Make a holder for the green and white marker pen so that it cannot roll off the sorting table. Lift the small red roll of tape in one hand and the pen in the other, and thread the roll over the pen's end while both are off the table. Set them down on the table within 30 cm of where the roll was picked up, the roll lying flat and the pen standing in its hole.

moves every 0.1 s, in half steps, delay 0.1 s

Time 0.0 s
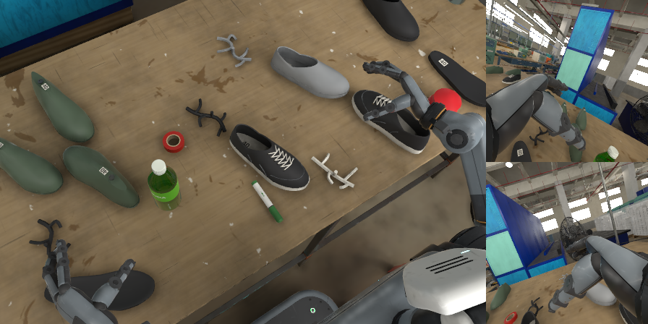C564 R586704398410541516500464593096t517487622i529606624m506607625r482607621e668745307 L447687294500542591595528487096t517513622i529394624m506393625r482393621e500723178

hold
Rm500498500
Rm500481499r501490501
Rm500456486r504458495
Ri500499500m500446464r505437468
Rm500460458r503451449
Rm500483471r501479456
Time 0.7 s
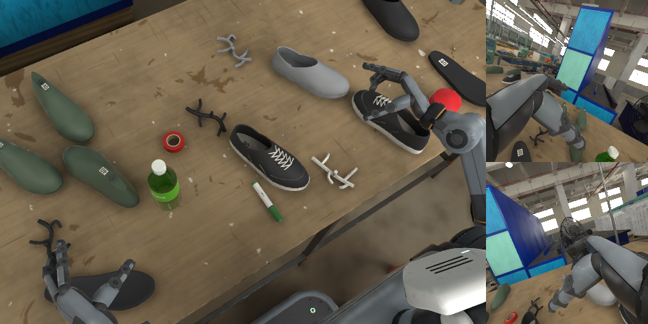C564 R586704398410541516500464593071t517487622i529605624m506545585r487540580e668745307 L447687294500542591595528487096t517513622i529394624m506393625r482393621e500723178

R500500500r500497478
Rm500499494r500500492 L500500500
Ri500499501m500500495 Lr500501500
R501494493495494503500t500506502i499489502 L501494506506504492500t500495502i499506501m500506500r501506500
R501486480487486510500t500511502i498484500 L502484517515508482500t500489502i499511501m500512500r501512500
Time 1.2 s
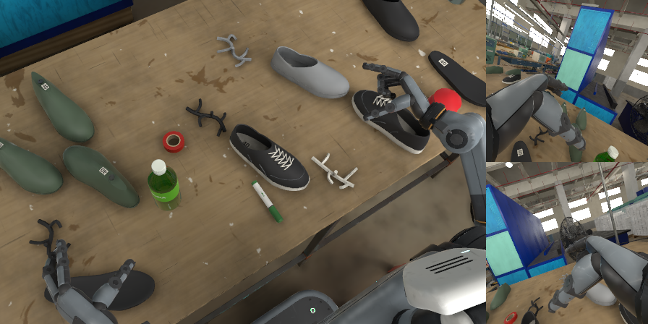C564 R586703397409540512498467594064t517490623i528597625m506544575r487540566e668745308 L447686295503538592596525486096t517510623i529399625m506397625r482397621e500723178

R499480470478480513500t500512501i499487498 L500478528523512470500i499507501m500512500r501512500
R497478463472476515500t500511499i499490492 L499474536526514459500t500494500i500505500m500505500r500505500
R494476461466474516500t500510494i499489486 L500474537524514452500t500497500i500504500m500503500r500503500
R494476461462474515500t500512486i499489487 L499474536522512448500t500501500i500501500m500501500
R491476461460476514500t500511485i500497493 L500476534516510446500t500493501i500503501m500504500
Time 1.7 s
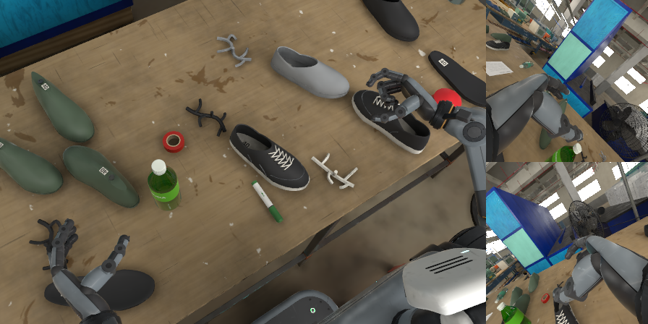C564 R585697387405527484481491598035t517509618i527577611m506544575r487540566e670743311 L448679304523513596597492478079t517501624i528407625m506406625r483407621e489723185

R488476464459478512500t500509490i500497498 L500480534512508445500t500498500i500501500m500501500
R484480466457480508500t500501500i500497499 L500482531511506444500t500495500i500503500m500501500
R483482467455484507500t500505500i499491497m500500497r500500498 L498484530506504443500t500488500i500508500m500504500
R482484469454486506500t500503498i500498499m500500499r500501500 L497486529503502443500t500502500i500498500m500499500
R479486472454486506500t501508496i500496499m500500498r500500499 L498488527503502443500t500505499i500497499
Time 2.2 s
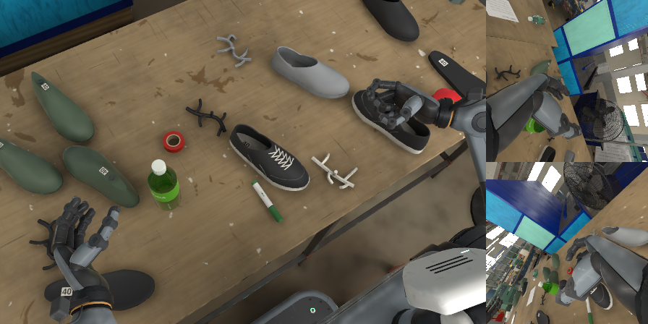C564 R581691376408506461464529589022t517519609i526570607m506544573r487540565e673738316 L448673312529490595578445470065t517492624i527412625m506410625r483407621e478716191

R476488475453488503500t500497499i500504502m500500502r500500501 L498490524502500442500
R475490479453490503500t500498500 L498492524499498442500
R474492481452492504500r500500501 L498492522499498442500i500499500e478462510
R471494481452494504500i500501500 L498494522501498443500e481466510
R470496483452496504500 L497496519501496443500
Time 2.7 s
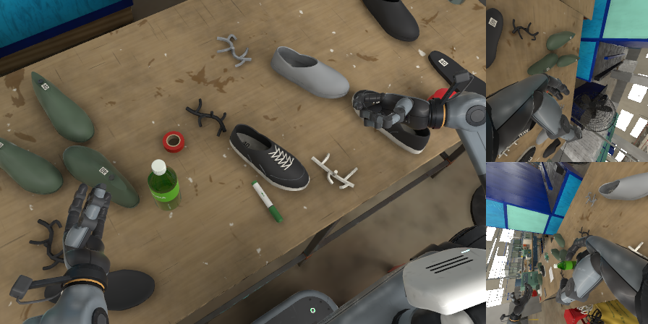C564 R574687370412483456456563564024t517519607i526574609m506544575r487540566e675732322 L447671319518476595537412470075t517499623i528407624m506407625r483407621e471707195

R467498486452498504500 L497498519502494442500
R465500489454500506500 L497500519503494443500
R464500490452500507500 L496500517505492444500
R461504491451500509500 L496502517505492444500
R460506492453500510500 L497502516508492444500
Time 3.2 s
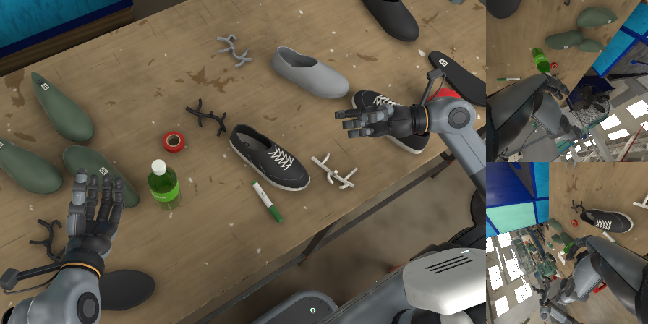C564 R564686367414459468451582529024t517519607i526574609m506544575r487540566e675731325 L445670324496468595488406468075t517499623i528407625m506407625r483407621e468702198

R460510492454500508500 L496504515511490444500
R461512491452500507500 L496504517511492444500
R461516491451498506500 L496506520513494443500
R459522489452498504500 L498506522515494445500
R461528488453498503500 L498508522516494446500
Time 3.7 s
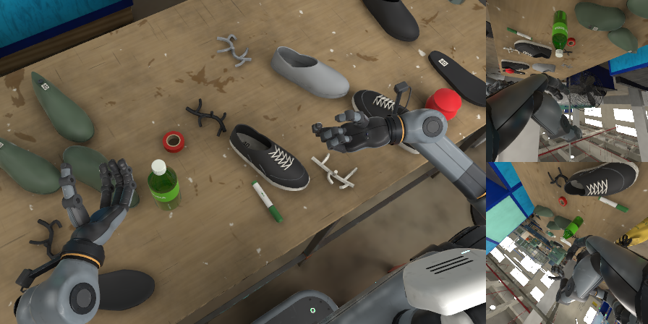C564 R551691365418443493445582486024t517519607i526574609m506544575r487540566e672733328 L443672330468467589441433454075t517499623i528407625m506407625r483407621e467704200

R463532488452498501500 L498508522518494447500
R465536489452500499500 L498510524519494446500
R466538487453502497500 L498512527519494446500
R470542486451504496500 L500512528519496446500
R475544487453504494500 L500514528519496446500
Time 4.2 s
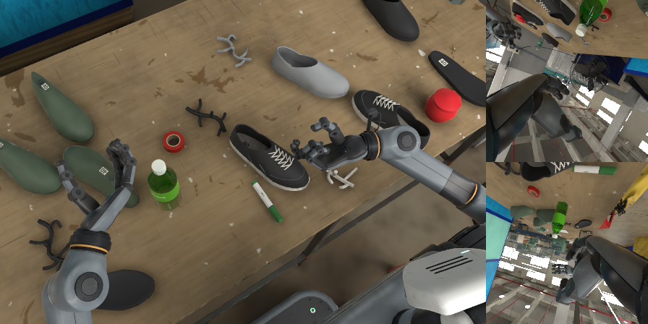C564 R543700363418446517445570454024t517519607i526574609m506544575r487540566e671734329 L442675336449473582422475443075t517499623i528407625m506407625r483407621e466712205

R476546488453506494500 L501516530518496447500
R479546488453510494500 L502518533518496447500
R482548487454512493500 L500518534516494446500
R485548487454512493500 L502520535515494445500
R486546488454514496500 L503522537513494443500
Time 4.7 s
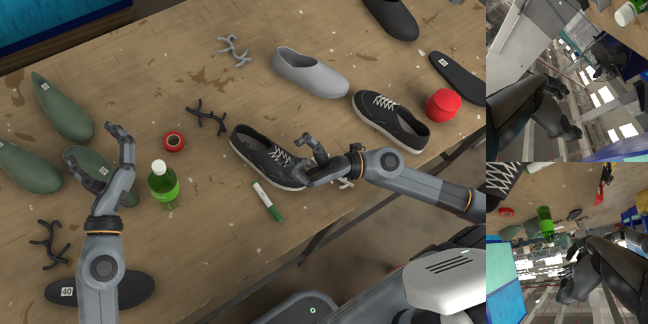C564 R536715361419467549441543431024t517519607i526574609m506544575r487540566e672732329 L441681346434494575428532439075t517499623i528407625m506407625r483407621e465720213

R486546488454514498500 L505526541511494444500
R487546487454516498500 L504526542506494445500
R489548485454518498500 L505528544505494444500
R490550487456518497500 L507528542505492444500
R493550486456518497500 L508526540506490443500
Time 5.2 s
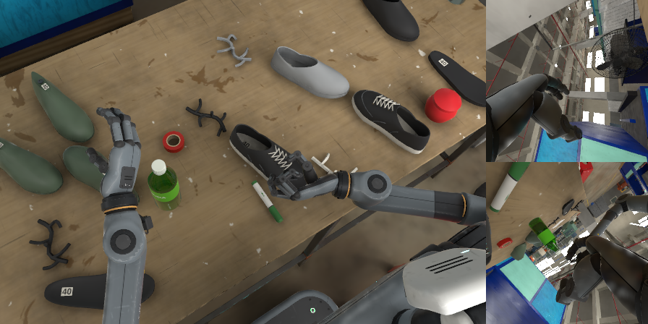C564 R534729358429495570430514430024t517519607i526574609m506544575r487540566e671731332 L443690358434526571460567438075t517499623i528407625m506407625r483407621e462721224

R493550486456518497500 L508524540508488444500
R496552486456518497500 L509524539508488444500
R499552486455518494500 L512522536509486445500
R500552484455518494500 L516520534511484446500
R502554486455518491500e486516498 L517518533511482446500
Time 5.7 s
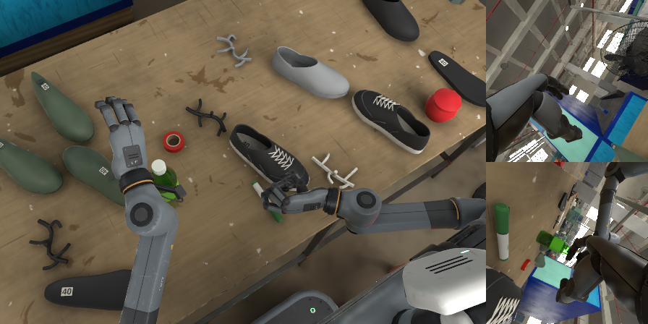C564 R533744355441526577419491441024t517519607i526574609m506544575r487540566e668732334 L446697367445550567504581442075t517499623i528407625m506407625r483407621e465730240

R504556485455518488500e486512504 L521516531512482448500
R506556484459514487500 L522512526514482449500
R507552485460510485500 L525512523513482451500
R507544488466508485500 L523508519510482456500
R508536491473506485500 L520504514508486465500e528512544
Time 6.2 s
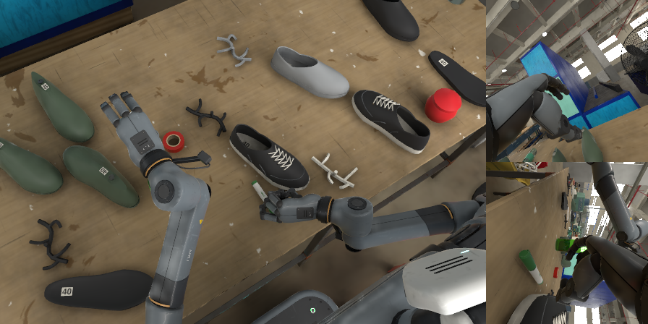C564 R536760350457562566411483459024t517519607i526574609m506544575r487540566e665733337 L454701375463566565554573457075t517499623i528407625m506407625r483407621e476740259

R505522494484502492500 L513502506507492480500e515504526
R503510497493500496500 L506500502504496493500
hold
R500498500 L500498500500500500500
hold
hold
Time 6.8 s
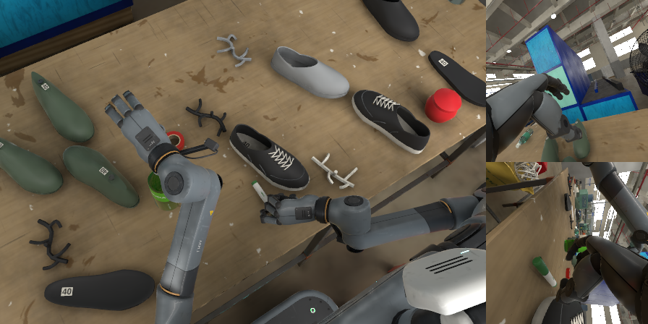C564 R536763349460567562410483460024t517519607i526574609m506544575r487540566e665732339 L455701376465567566560570461075t517499623i528407625m506407625r483407621e478740262

R499514502
R497530503
R496540502
R497546503
R497542503
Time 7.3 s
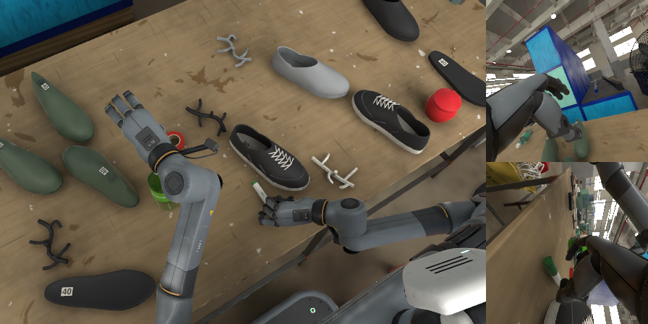C564 R535772350460567562410483460024t517519607i526574609m506544575r487540566e664736335 L455701376465567566560570461075t517499623i528407625m506407625r483407621e478740262

R499536502
R500528500
R500520500
R500514500
Rt502499501
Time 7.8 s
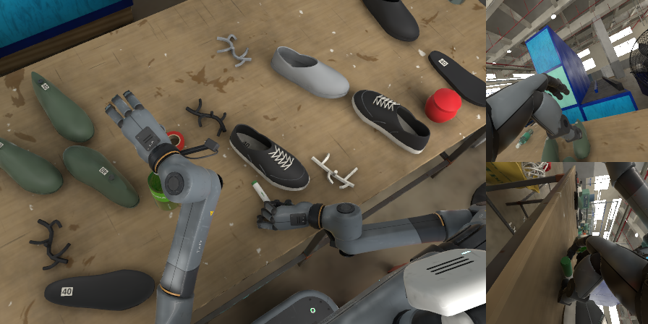C564 R535776350459566563410483460023t515519607i526574609m506544575r487540566e664739332 L455701376465567566560570461075t517499623i528407625m506407625r483407621e478740262

hold
Rt503499502
R500510503t503501501i500498500
R500508503t502504501i499495500
R500504503
Ri500495500
Rt502503500i500495500
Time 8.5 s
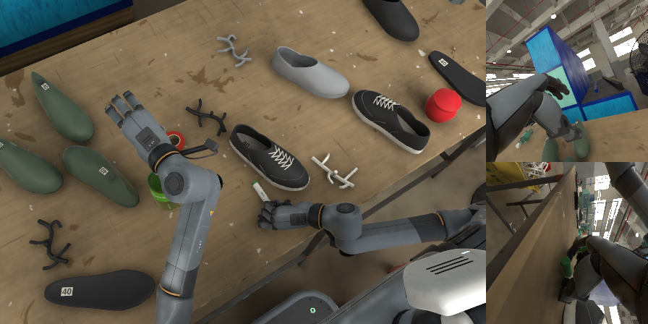C564 R535776350460567562410483460018t516522607i526569609m506544575r487540566e664739333 L455701376465567566560570461075t517499623i528407625m506407625r483407621e478740262

R500504500500502500500i500495500
Rt502503500i500495500
R502504501t501503500i499495500
Rt501503500i500495500
Rt501503500i500495500
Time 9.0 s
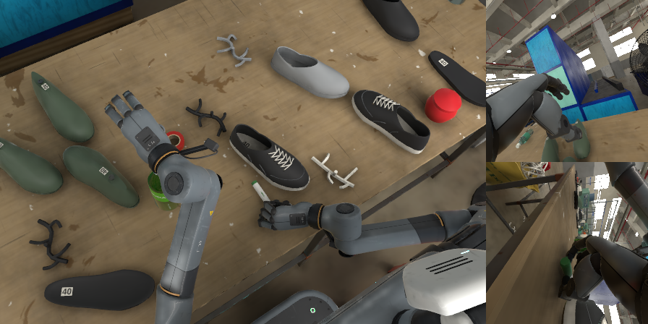C564 R535776350460567563410483460010t517526607i525563609m506544575r487540566e663739332 L455701376465567566560570461075t517499623i528407625m506407625r483407621e478740262

Rt500504500i499495500
hold
Rt500500499i500499500
Rt501504498i500495497m500500498r500500498
Rt501508497i499492496m500500497r500500497
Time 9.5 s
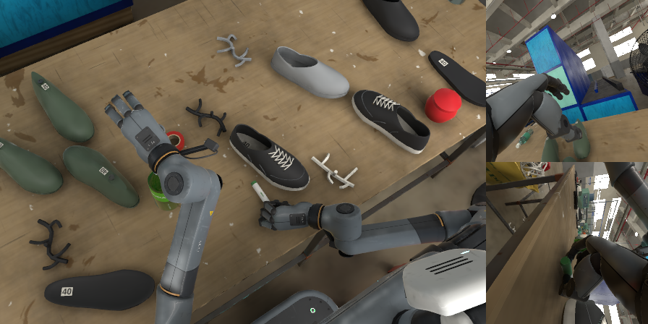C564 R535776350460567563410483461006t517529607i525560608m506544574r487540565e664739332 L455701376465567566560570461075t517499623i528407625m506407625r483407621e478740262

R500502503t502511496i499490495m500500497r500500497
R493482499497498500500t501510496i499491495m500500497r500500497 L500500500
R483460499493498502500t502512496i499489495m500500497r500500497
R470440501486498504500t502507498i500492497m500500497r500500497
R461426504480498509500t502503500i500495499m500500497r500500497
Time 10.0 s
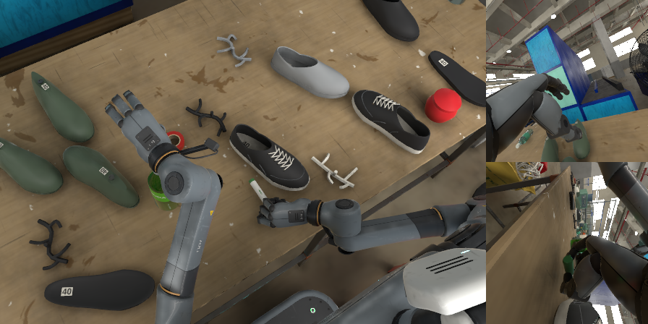C564 R530767350457570557411477461003t516531606i525558608m506544569r487540560e661737338 L455701376465567566560570461075t517499623i528407625m506407625r483407621e478740262

R450418513473500514500m500500497
R443416525467502517500m500500497r500501497
R438420537462504518500m500500497
R436430548455506517500
R437438557453510516500t501505498i499494497m500501498r500501499
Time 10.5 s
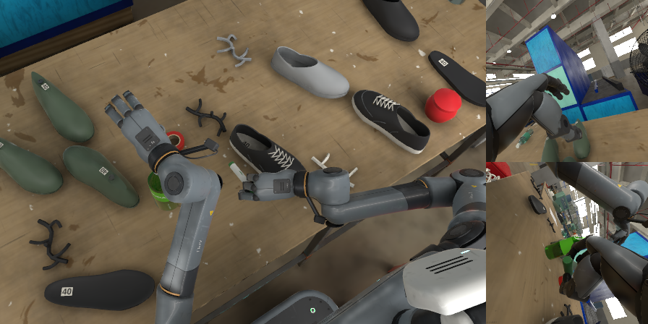C564 R515748358449578535414455475004t517530607i525558609m506544565r487541557e649732353 L455701376465567566560570461075t517499623i528407625m506407625r483407621e478740262

R440446562453512513500t501507497i499493496r500502499
R445452569451514509500t502508496i500492495
R449456577451516503500t502510496i499491495e448466540 L503504503498498499500
R455462585452520499500t502511496i499490494e448458540 L511520512494492492500
R462466593453520494500t502512496i499489494e451454537 L521540525490486484500
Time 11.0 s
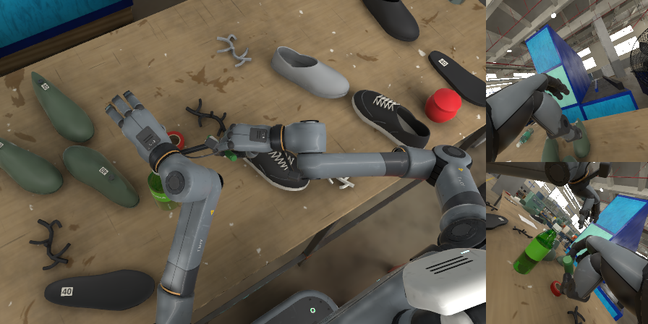C564 R499734379447585501416448515004t516531606i525558608m506545564r486543556e634724364 L456705377465570562564566461075t517499623i528407625m506407625r483407621e479740264

R469470599455520491500e449452533 L530564538489478475500
R475472604458522488500t504513495i499487493 L538578548492470470500
R481478607458524485500 L547592547502466470500
R488480602457524483500 L551598542512464471500e552512538
R495484590457520483500 L553602536521466468500e530504523
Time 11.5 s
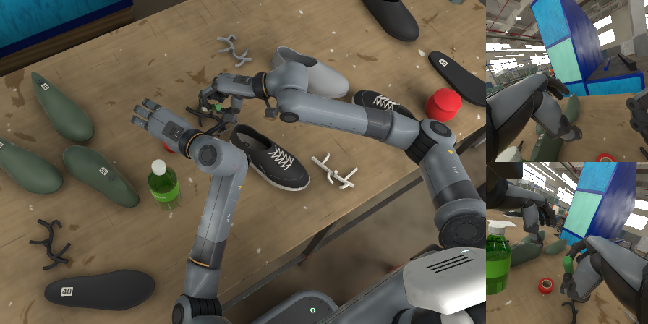C564 R494728404455586477417470547003t516532607i525558609m506545564r486543556e618711371 L467726388469578554586547481075t517499623i528407625m506407625r483407621e493743278

R500486575457518483500 L554600529527470471500e513498513
R505490556457516483500 L551602514527476473500e508506499
R509494539460512485500 L544598497525480479500e506514487
R510496522466508487500 L534584484520486488500e506520477
R509498511475504489500t503511496i499488493 L522562480515492494500e509520474
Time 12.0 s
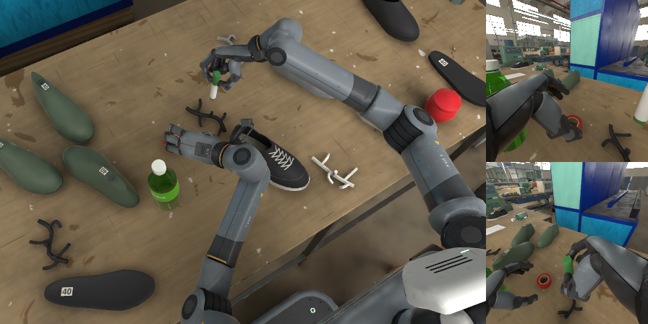C564 R495726417463578449422504563003t516532607i525558609m506545564r486543556e604702372 L480752390471570565595529510075t517499623i528407625m506407625r483407621e496746277

R506500502487502494500t503507498i499492496m500500499 L512536486
Rt503505499i500493497
hold
hold
hold
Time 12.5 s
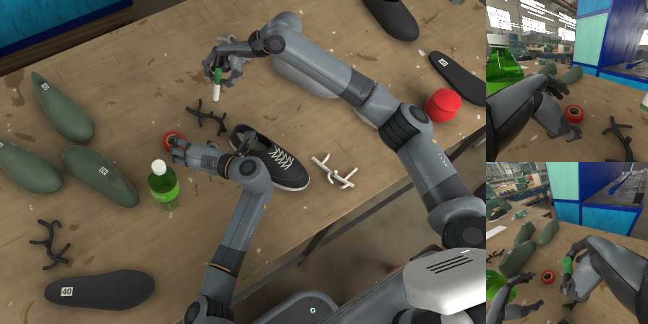C564 R496725417464575445423509563004t517530608i525558609m506545563r486543556e602701372 L481757389471569567595528512075t517499623i528407625m506407625r483407621e497747275

hold
L500498500
hold
L500498500
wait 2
L489506507
L479512516
L472518521
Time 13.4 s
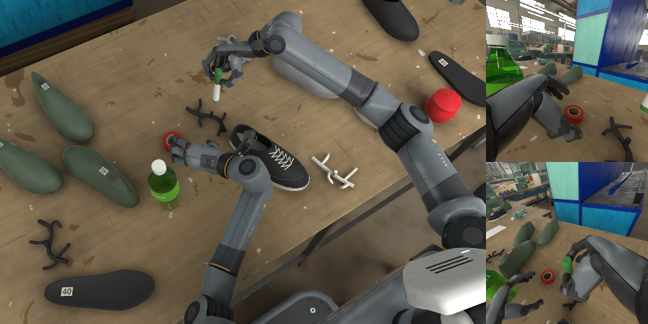C564 R496725417464576445423509563004t517530608i525558609m506545563r486543556e602701372 L480757390471569567595528512075t517499623i528407625m506407625r483407621e496746276

L470522524
L468524526
L467526524
L468528523
L472528521
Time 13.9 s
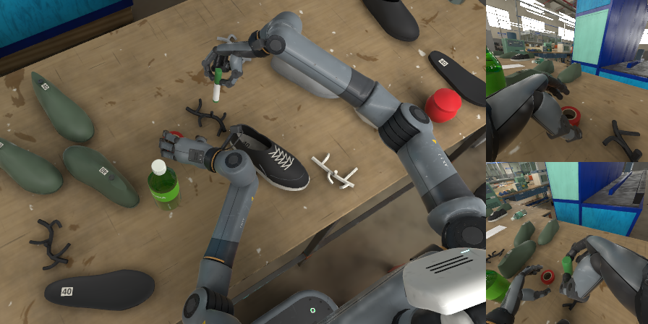C564 R496726417464576445423509563004t517530608i525558609m506545563r486543556e602701372 L471764397471569567595528512075t517499623i528407625m506407625r483407621e496744280

L477526518
L483522514
L488520508
L493514505
L496506502
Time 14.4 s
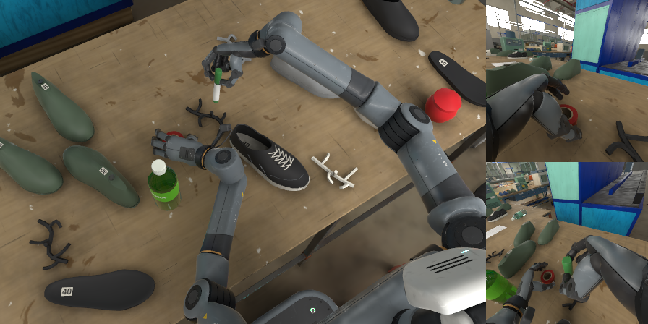C564 R496726417464576445423509563004t517530608i525558609m506545563r486543556e602701372 L466771401471569567595528512075t517499623i528407625m506407625r483407621e497742283

hold
hold
L500500500
Lt501490500r501508500
Lt503479501r501510500
Lt503480500r501505502
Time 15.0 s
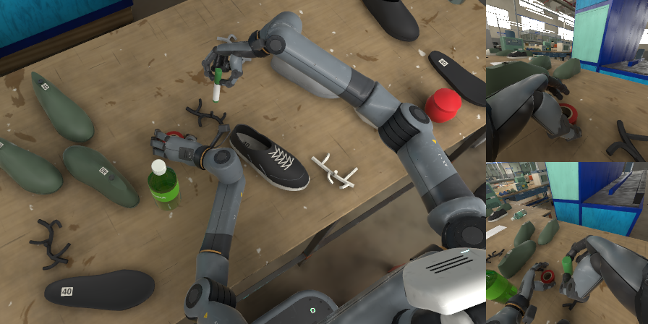C564 R496726417464576445423509563004t517530608i525558609m506545563r486543556e602701372 L466771401471569567595528512062t519485624i528407625m506407625r484415621e497742283

Lt502485500r500504502
Lt501491499r500504502
Lt501489498r501506501
Lt501489498r501507501
Lt501489498
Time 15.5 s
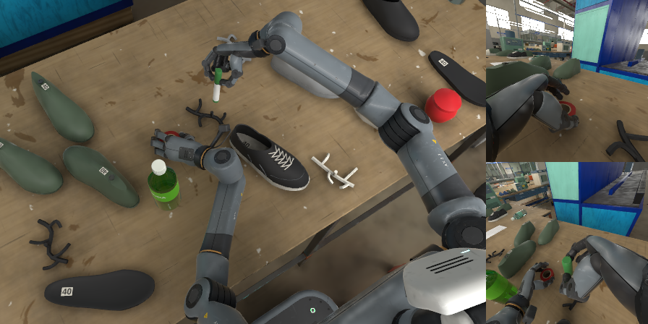C564 R496725417464576445423509563004t517530608i525558609m506545563r486543556e602701372 L466771401471569567595528512052t522475624i528407625m506407625r484414624e497742283

Lt500490498
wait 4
L498502499
hold
hold
L500502500501500498500
hold
R497500497
R485506487 L508496496500502500500
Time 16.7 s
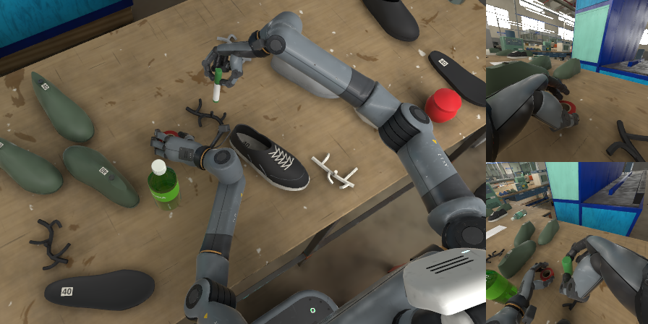C564 R496725417464576445423509563004t517530608i525558609m506545563r486543556e602701372 L466771401472568567595528512050t523473623i528407625m506407625r484413624e497742283

R470514470500500497500 L519488493500506500500
R454520452498502496500 L527478489500508500500e485508480
R442522438500504497500 L531472484501510498500
R439526433501506496500 L534470484501512498500
R441526433499508494500 L536470485500512500500
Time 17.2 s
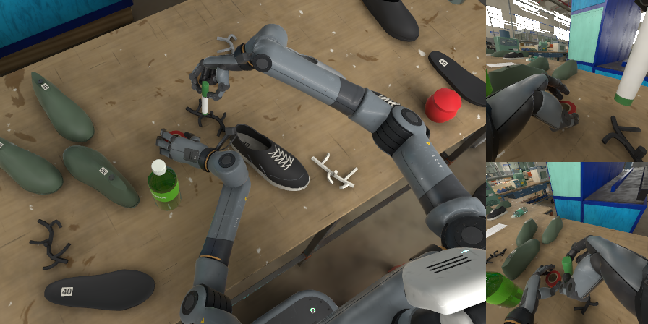C564 R483731403465577446425512565004t517530608i525558609m506545563r486543556e597704370 L473765398477568569596527505050t523473623i528407625m506407625r484413624e494745277

R451522441 L532474487502510501500
R462516455498504499500 L525480489502508501500
R479508475 L515488494
hold
hold
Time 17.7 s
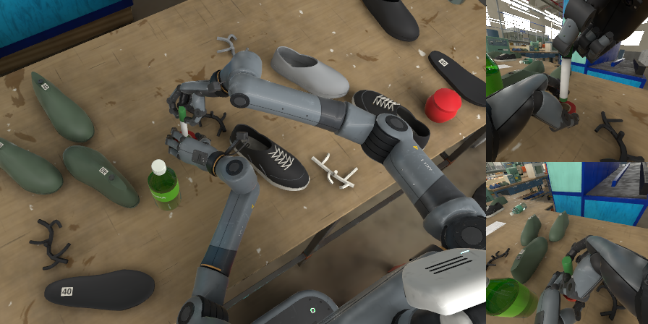C564 R474735393465577446427514567004t517530608i525558609m506545563r486543556e593706369 L479761396481568571596528499050t523473623i528407625m506407625r484413624e494746274

hold
hold
R500500500
R503502500e503494503
R504506498503500500500
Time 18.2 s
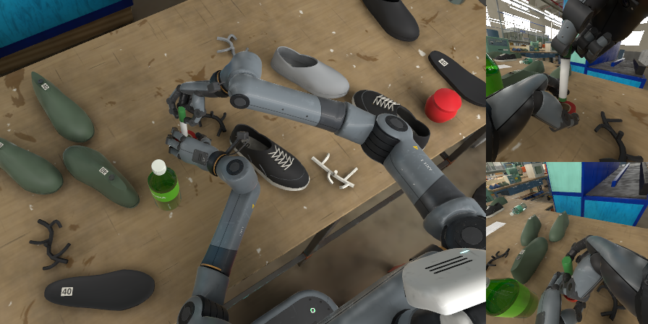C564 R475735394465577447427514567004t517530608i525558609m506545563r486543556e594706369 L479761396481568571596528499050t523473623i528407625m506407625r484413624e494746274

R504508498
R501512498
R500512500 L500498500
R500514500 L500494500
R501512498 L500490500
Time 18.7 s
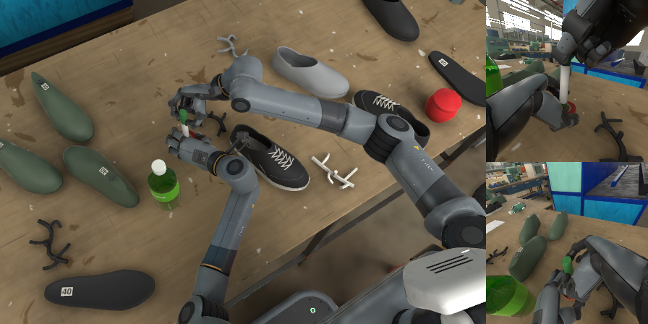C564 R475738393465577447427513567004t517530608i525558609m506545563r486543556e594707369 L479761396481568571596528499050t523473623i528407625m506407625r484413624e494746274

R501512498 L500488500
R500512500 L500488500
R500512500 L500488500
R500510500 L500490500
R500506500 L501492498
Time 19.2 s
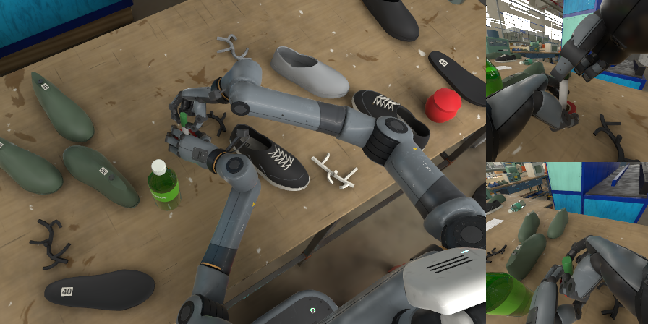C564 R475742393465577447427513567004t517530608i525558609m506545563r486543556e594708368 L479758396481568571596528499050t523473623i528407625m506407625r484413624e493745275

R500504500 L501494498
hold
hold
hold
R500510500 L500510500
R500522500 L500524500
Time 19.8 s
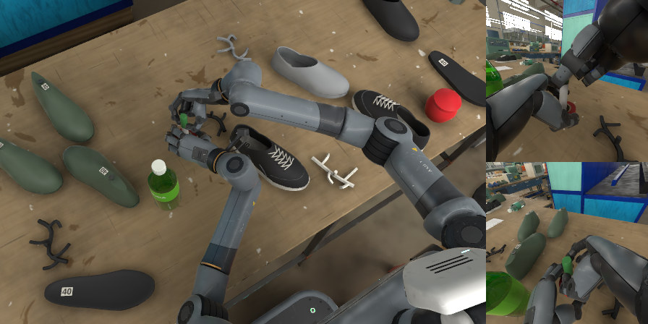C564 R475743393465577447427513567004t517530608i525558609m506545563r486543556e594709368 L479758396481568571596528499050t523473623i528407625m506407625r484413624e493745275

R500530500 L500532500
R498534499 L500534500
R500534497 L500534500
R501530498 L501532498e498502499
R502524501 L501528498
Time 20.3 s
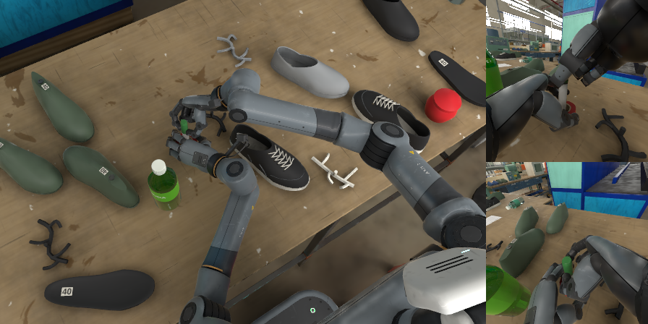C564 R475752393465577447427513567004t517530608i525558609m506545563r486543556e594713366 L479767396481568571596528499050t523473623i528407625m506407625r484413624e494746274

R500520500 L500522500
R498516499499500502500 L500518500
R500512500 L500512500
L501506498
R500500500
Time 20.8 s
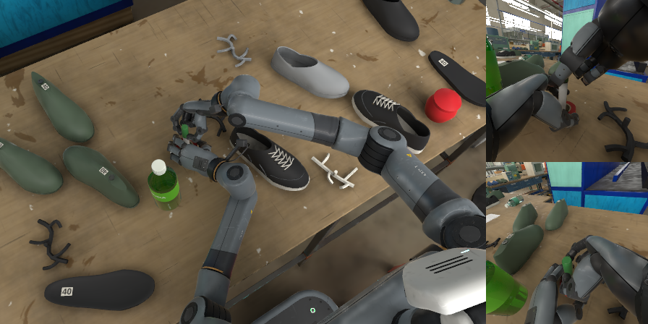C564 R475756393465577447427513567004t517530608i525558609m506545563r486543556e593714366 L479771396481568571596528499050t523473623i528407625m506407625r484413624e495747274

L500502500498500499500
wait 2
R500502500
R500504500
hold
R500504500i499492495m500500501
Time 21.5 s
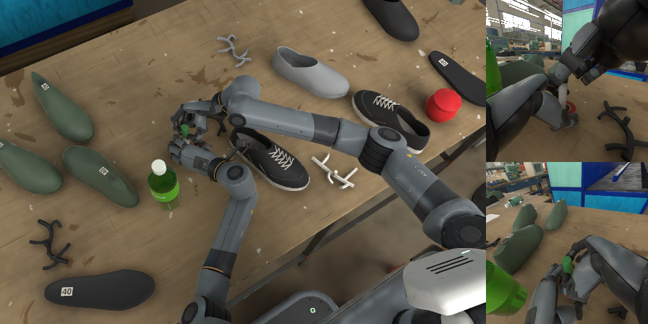C564 R475756393465577447427513567004t517530608i525558609m506545563r486543556e593715365 L479771396481568570596528499050t523473623i528407625m506407625r484413624e495747274

Rt501508497i499491494
Rt501510497i499490494
Rt502512496i499488493
R500506500t503513495i499487492
R500508500t503513495
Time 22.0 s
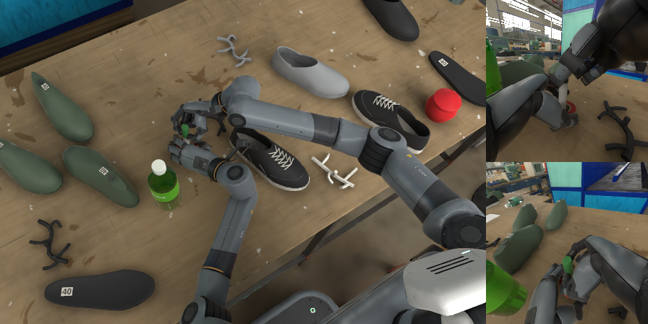C564 R475756393464577447427513567004t517531607i525558608m506545564r486543556e593715365 L479771396481568570596528499050t523473623i528407625m506407625r484413624e495747274

hold
R502508501
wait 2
Rt501507498i499493497 Lt499496499r500504500
Rt500499500i500499500 Lt500501500r500501500
Ri500501500 Li500499500m500499500r500499500
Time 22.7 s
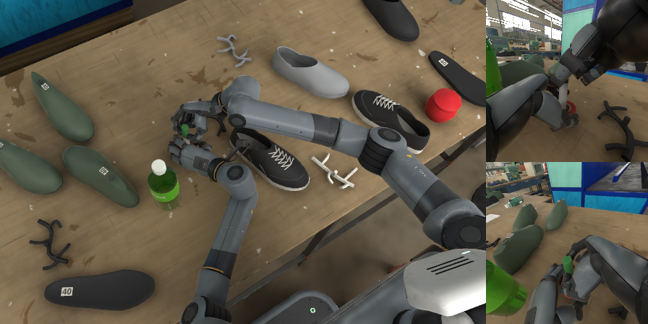C564 R475756393464577447427513567004t517531607i525558609m506545564r486543556e593715365 L479771396481568570596528499050t523473623i528407625m506407625r484412624e495747274

Rt500499500i500502500 Lt500501500i500498500m500498500r500499500
Rt500498500i500502500 Lt500502500i500497500m500497500r500498501
Rt500497500i500503500 Lt500503500i500496500m500496500r500498501
Rt500492501i501510500m500499505r500499504 Lt498515500i501492500m500492500r499490499
Rt501489501i502515500m500498507r500497506 Lt496526501i501490499m500489500r499488498
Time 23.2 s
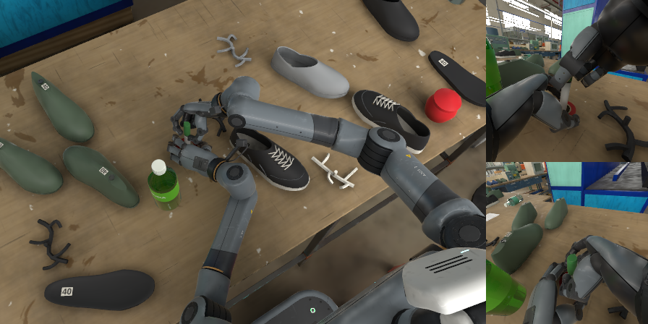C564 R475757393465577447427513567012t516525607i525563609m506545565r486543557e593715365 L479771396481568570596527499063t523480624i528401625m506401625r483407625e495747274

Rt500490501m500499508r500497506 Lt496524501r499488497
Rt501495500m500500506r500499506 Lt496518499r499493498
Lr500496498
Ri500501500m500500502r500500503 Lt497505498r500498499
Rm500500501 Lt497504499i500501501m500501500
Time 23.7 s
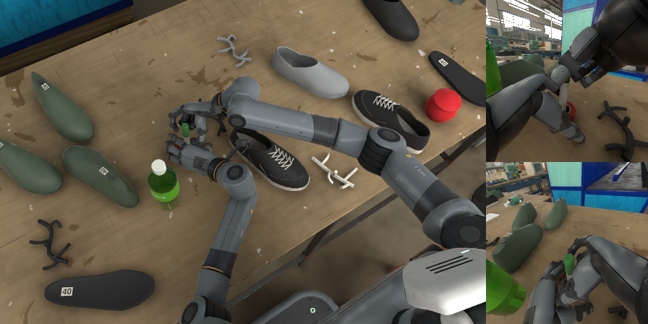C564 R475757393465577447427513567027t517516608i527576609m506543574r487540566e593715365 L479771396481568571596527499096t519506624i529394623m506393625r482394621e495747274

Lt497504499i500503501m500502500r500499500
Lt497504499i500503501m500503500
Li500503501m500504500
R500498500
Lt497502499r500501500
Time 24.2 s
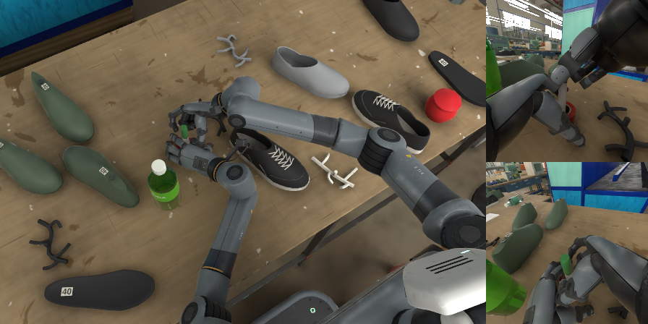C564 R475757393465577447427513567027t518516608i527576609m506543574r487540566e593715365 L479771396481568571596527499095t518509623i529398625m506397625r482393621e495747274

L500500500r500502500
Lr500504500
R502494504 L501494496r500504500
R507488511 L505482488
R513482519 L507468485t500499500
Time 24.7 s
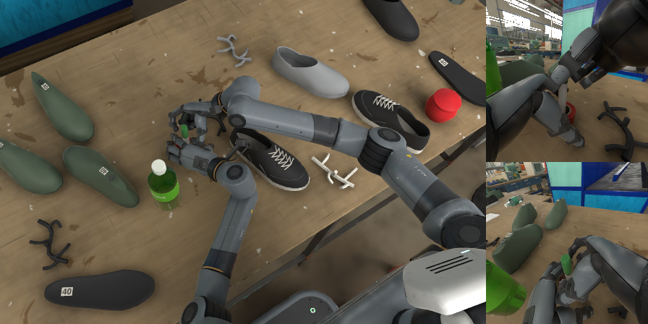C564 R476756394465577447427513567027t518516608i527576609m506543574r487540566e593714366 L479770395481569570596527499096t515510623i529398625m506398625r482398621e495747273

R518476523 L511454483t501498501
R520470529 L515444482t502498501
R525466536e510476513 L518434481e491496498
R528464542 L521426484e492494504
R530460546 L524422486e497494510
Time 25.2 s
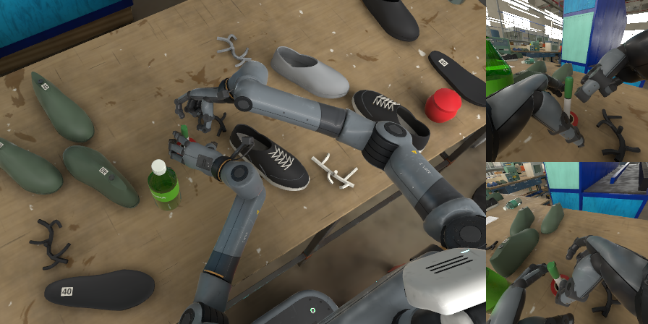C564 R482747403465577447427513567027t518516608i527576609m506543574r487540566e596709369 L484753390481568571596527499094t517508623i529398625m506398625r482398621e493747271

R531462544 L526424488e501494514
R528464542 L523430491e502492517
R523470535 L519440493e503490518
R518476528 L516450493
R512484520 L511464496
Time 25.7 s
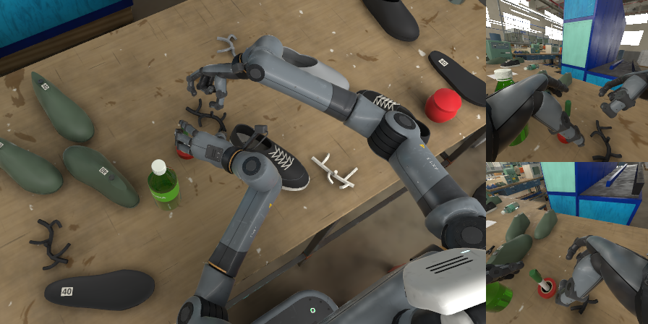C564 R488739413465577447427513567027t518516608i527576609m506543574r487540566e597704370 L489736387481568570596527499094t517508623i529398625m506398625r482398621e494745276

R506492508
R502498501 L500498500
hold
hold
hold
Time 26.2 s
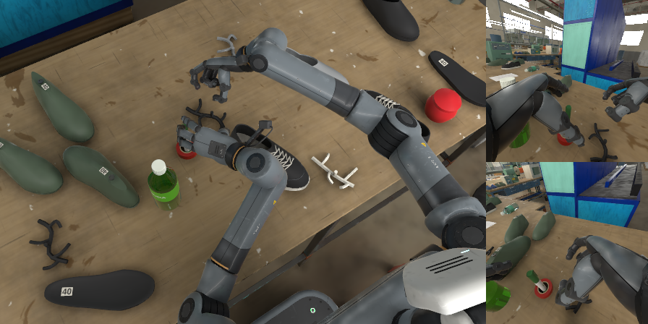C564 R490737415465577447427513567027t518516608i527576609m506543574r487540566e597703370 L490733387481568570596527499094t517508623i529398625m506398625r482398621e494745277

hold
hold
hold
hold
hold
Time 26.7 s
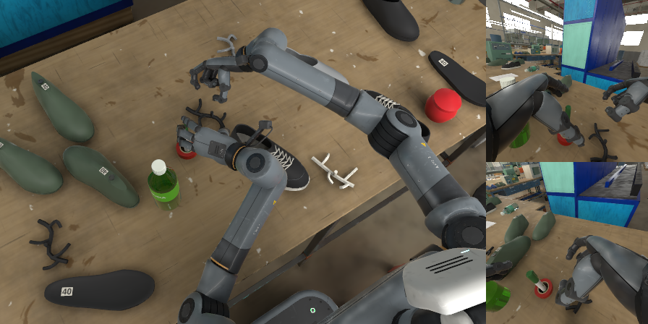C564 R490737415465577447427513567027t518516608i527576609m506543574r487540566e597703370 L490733387481568570596527499094t517508623i529398625m506398625r482398621e494745277

hold
hold
hold
hold
hold
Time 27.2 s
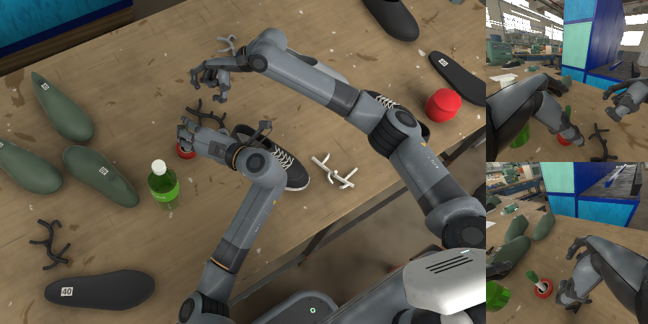C564 R490737415465577447427513567027t518516608i527576609m506543574r487540566e597703370 L490733387481568570596527499094t517508623i529398625m506398625r482398621e494745277

done
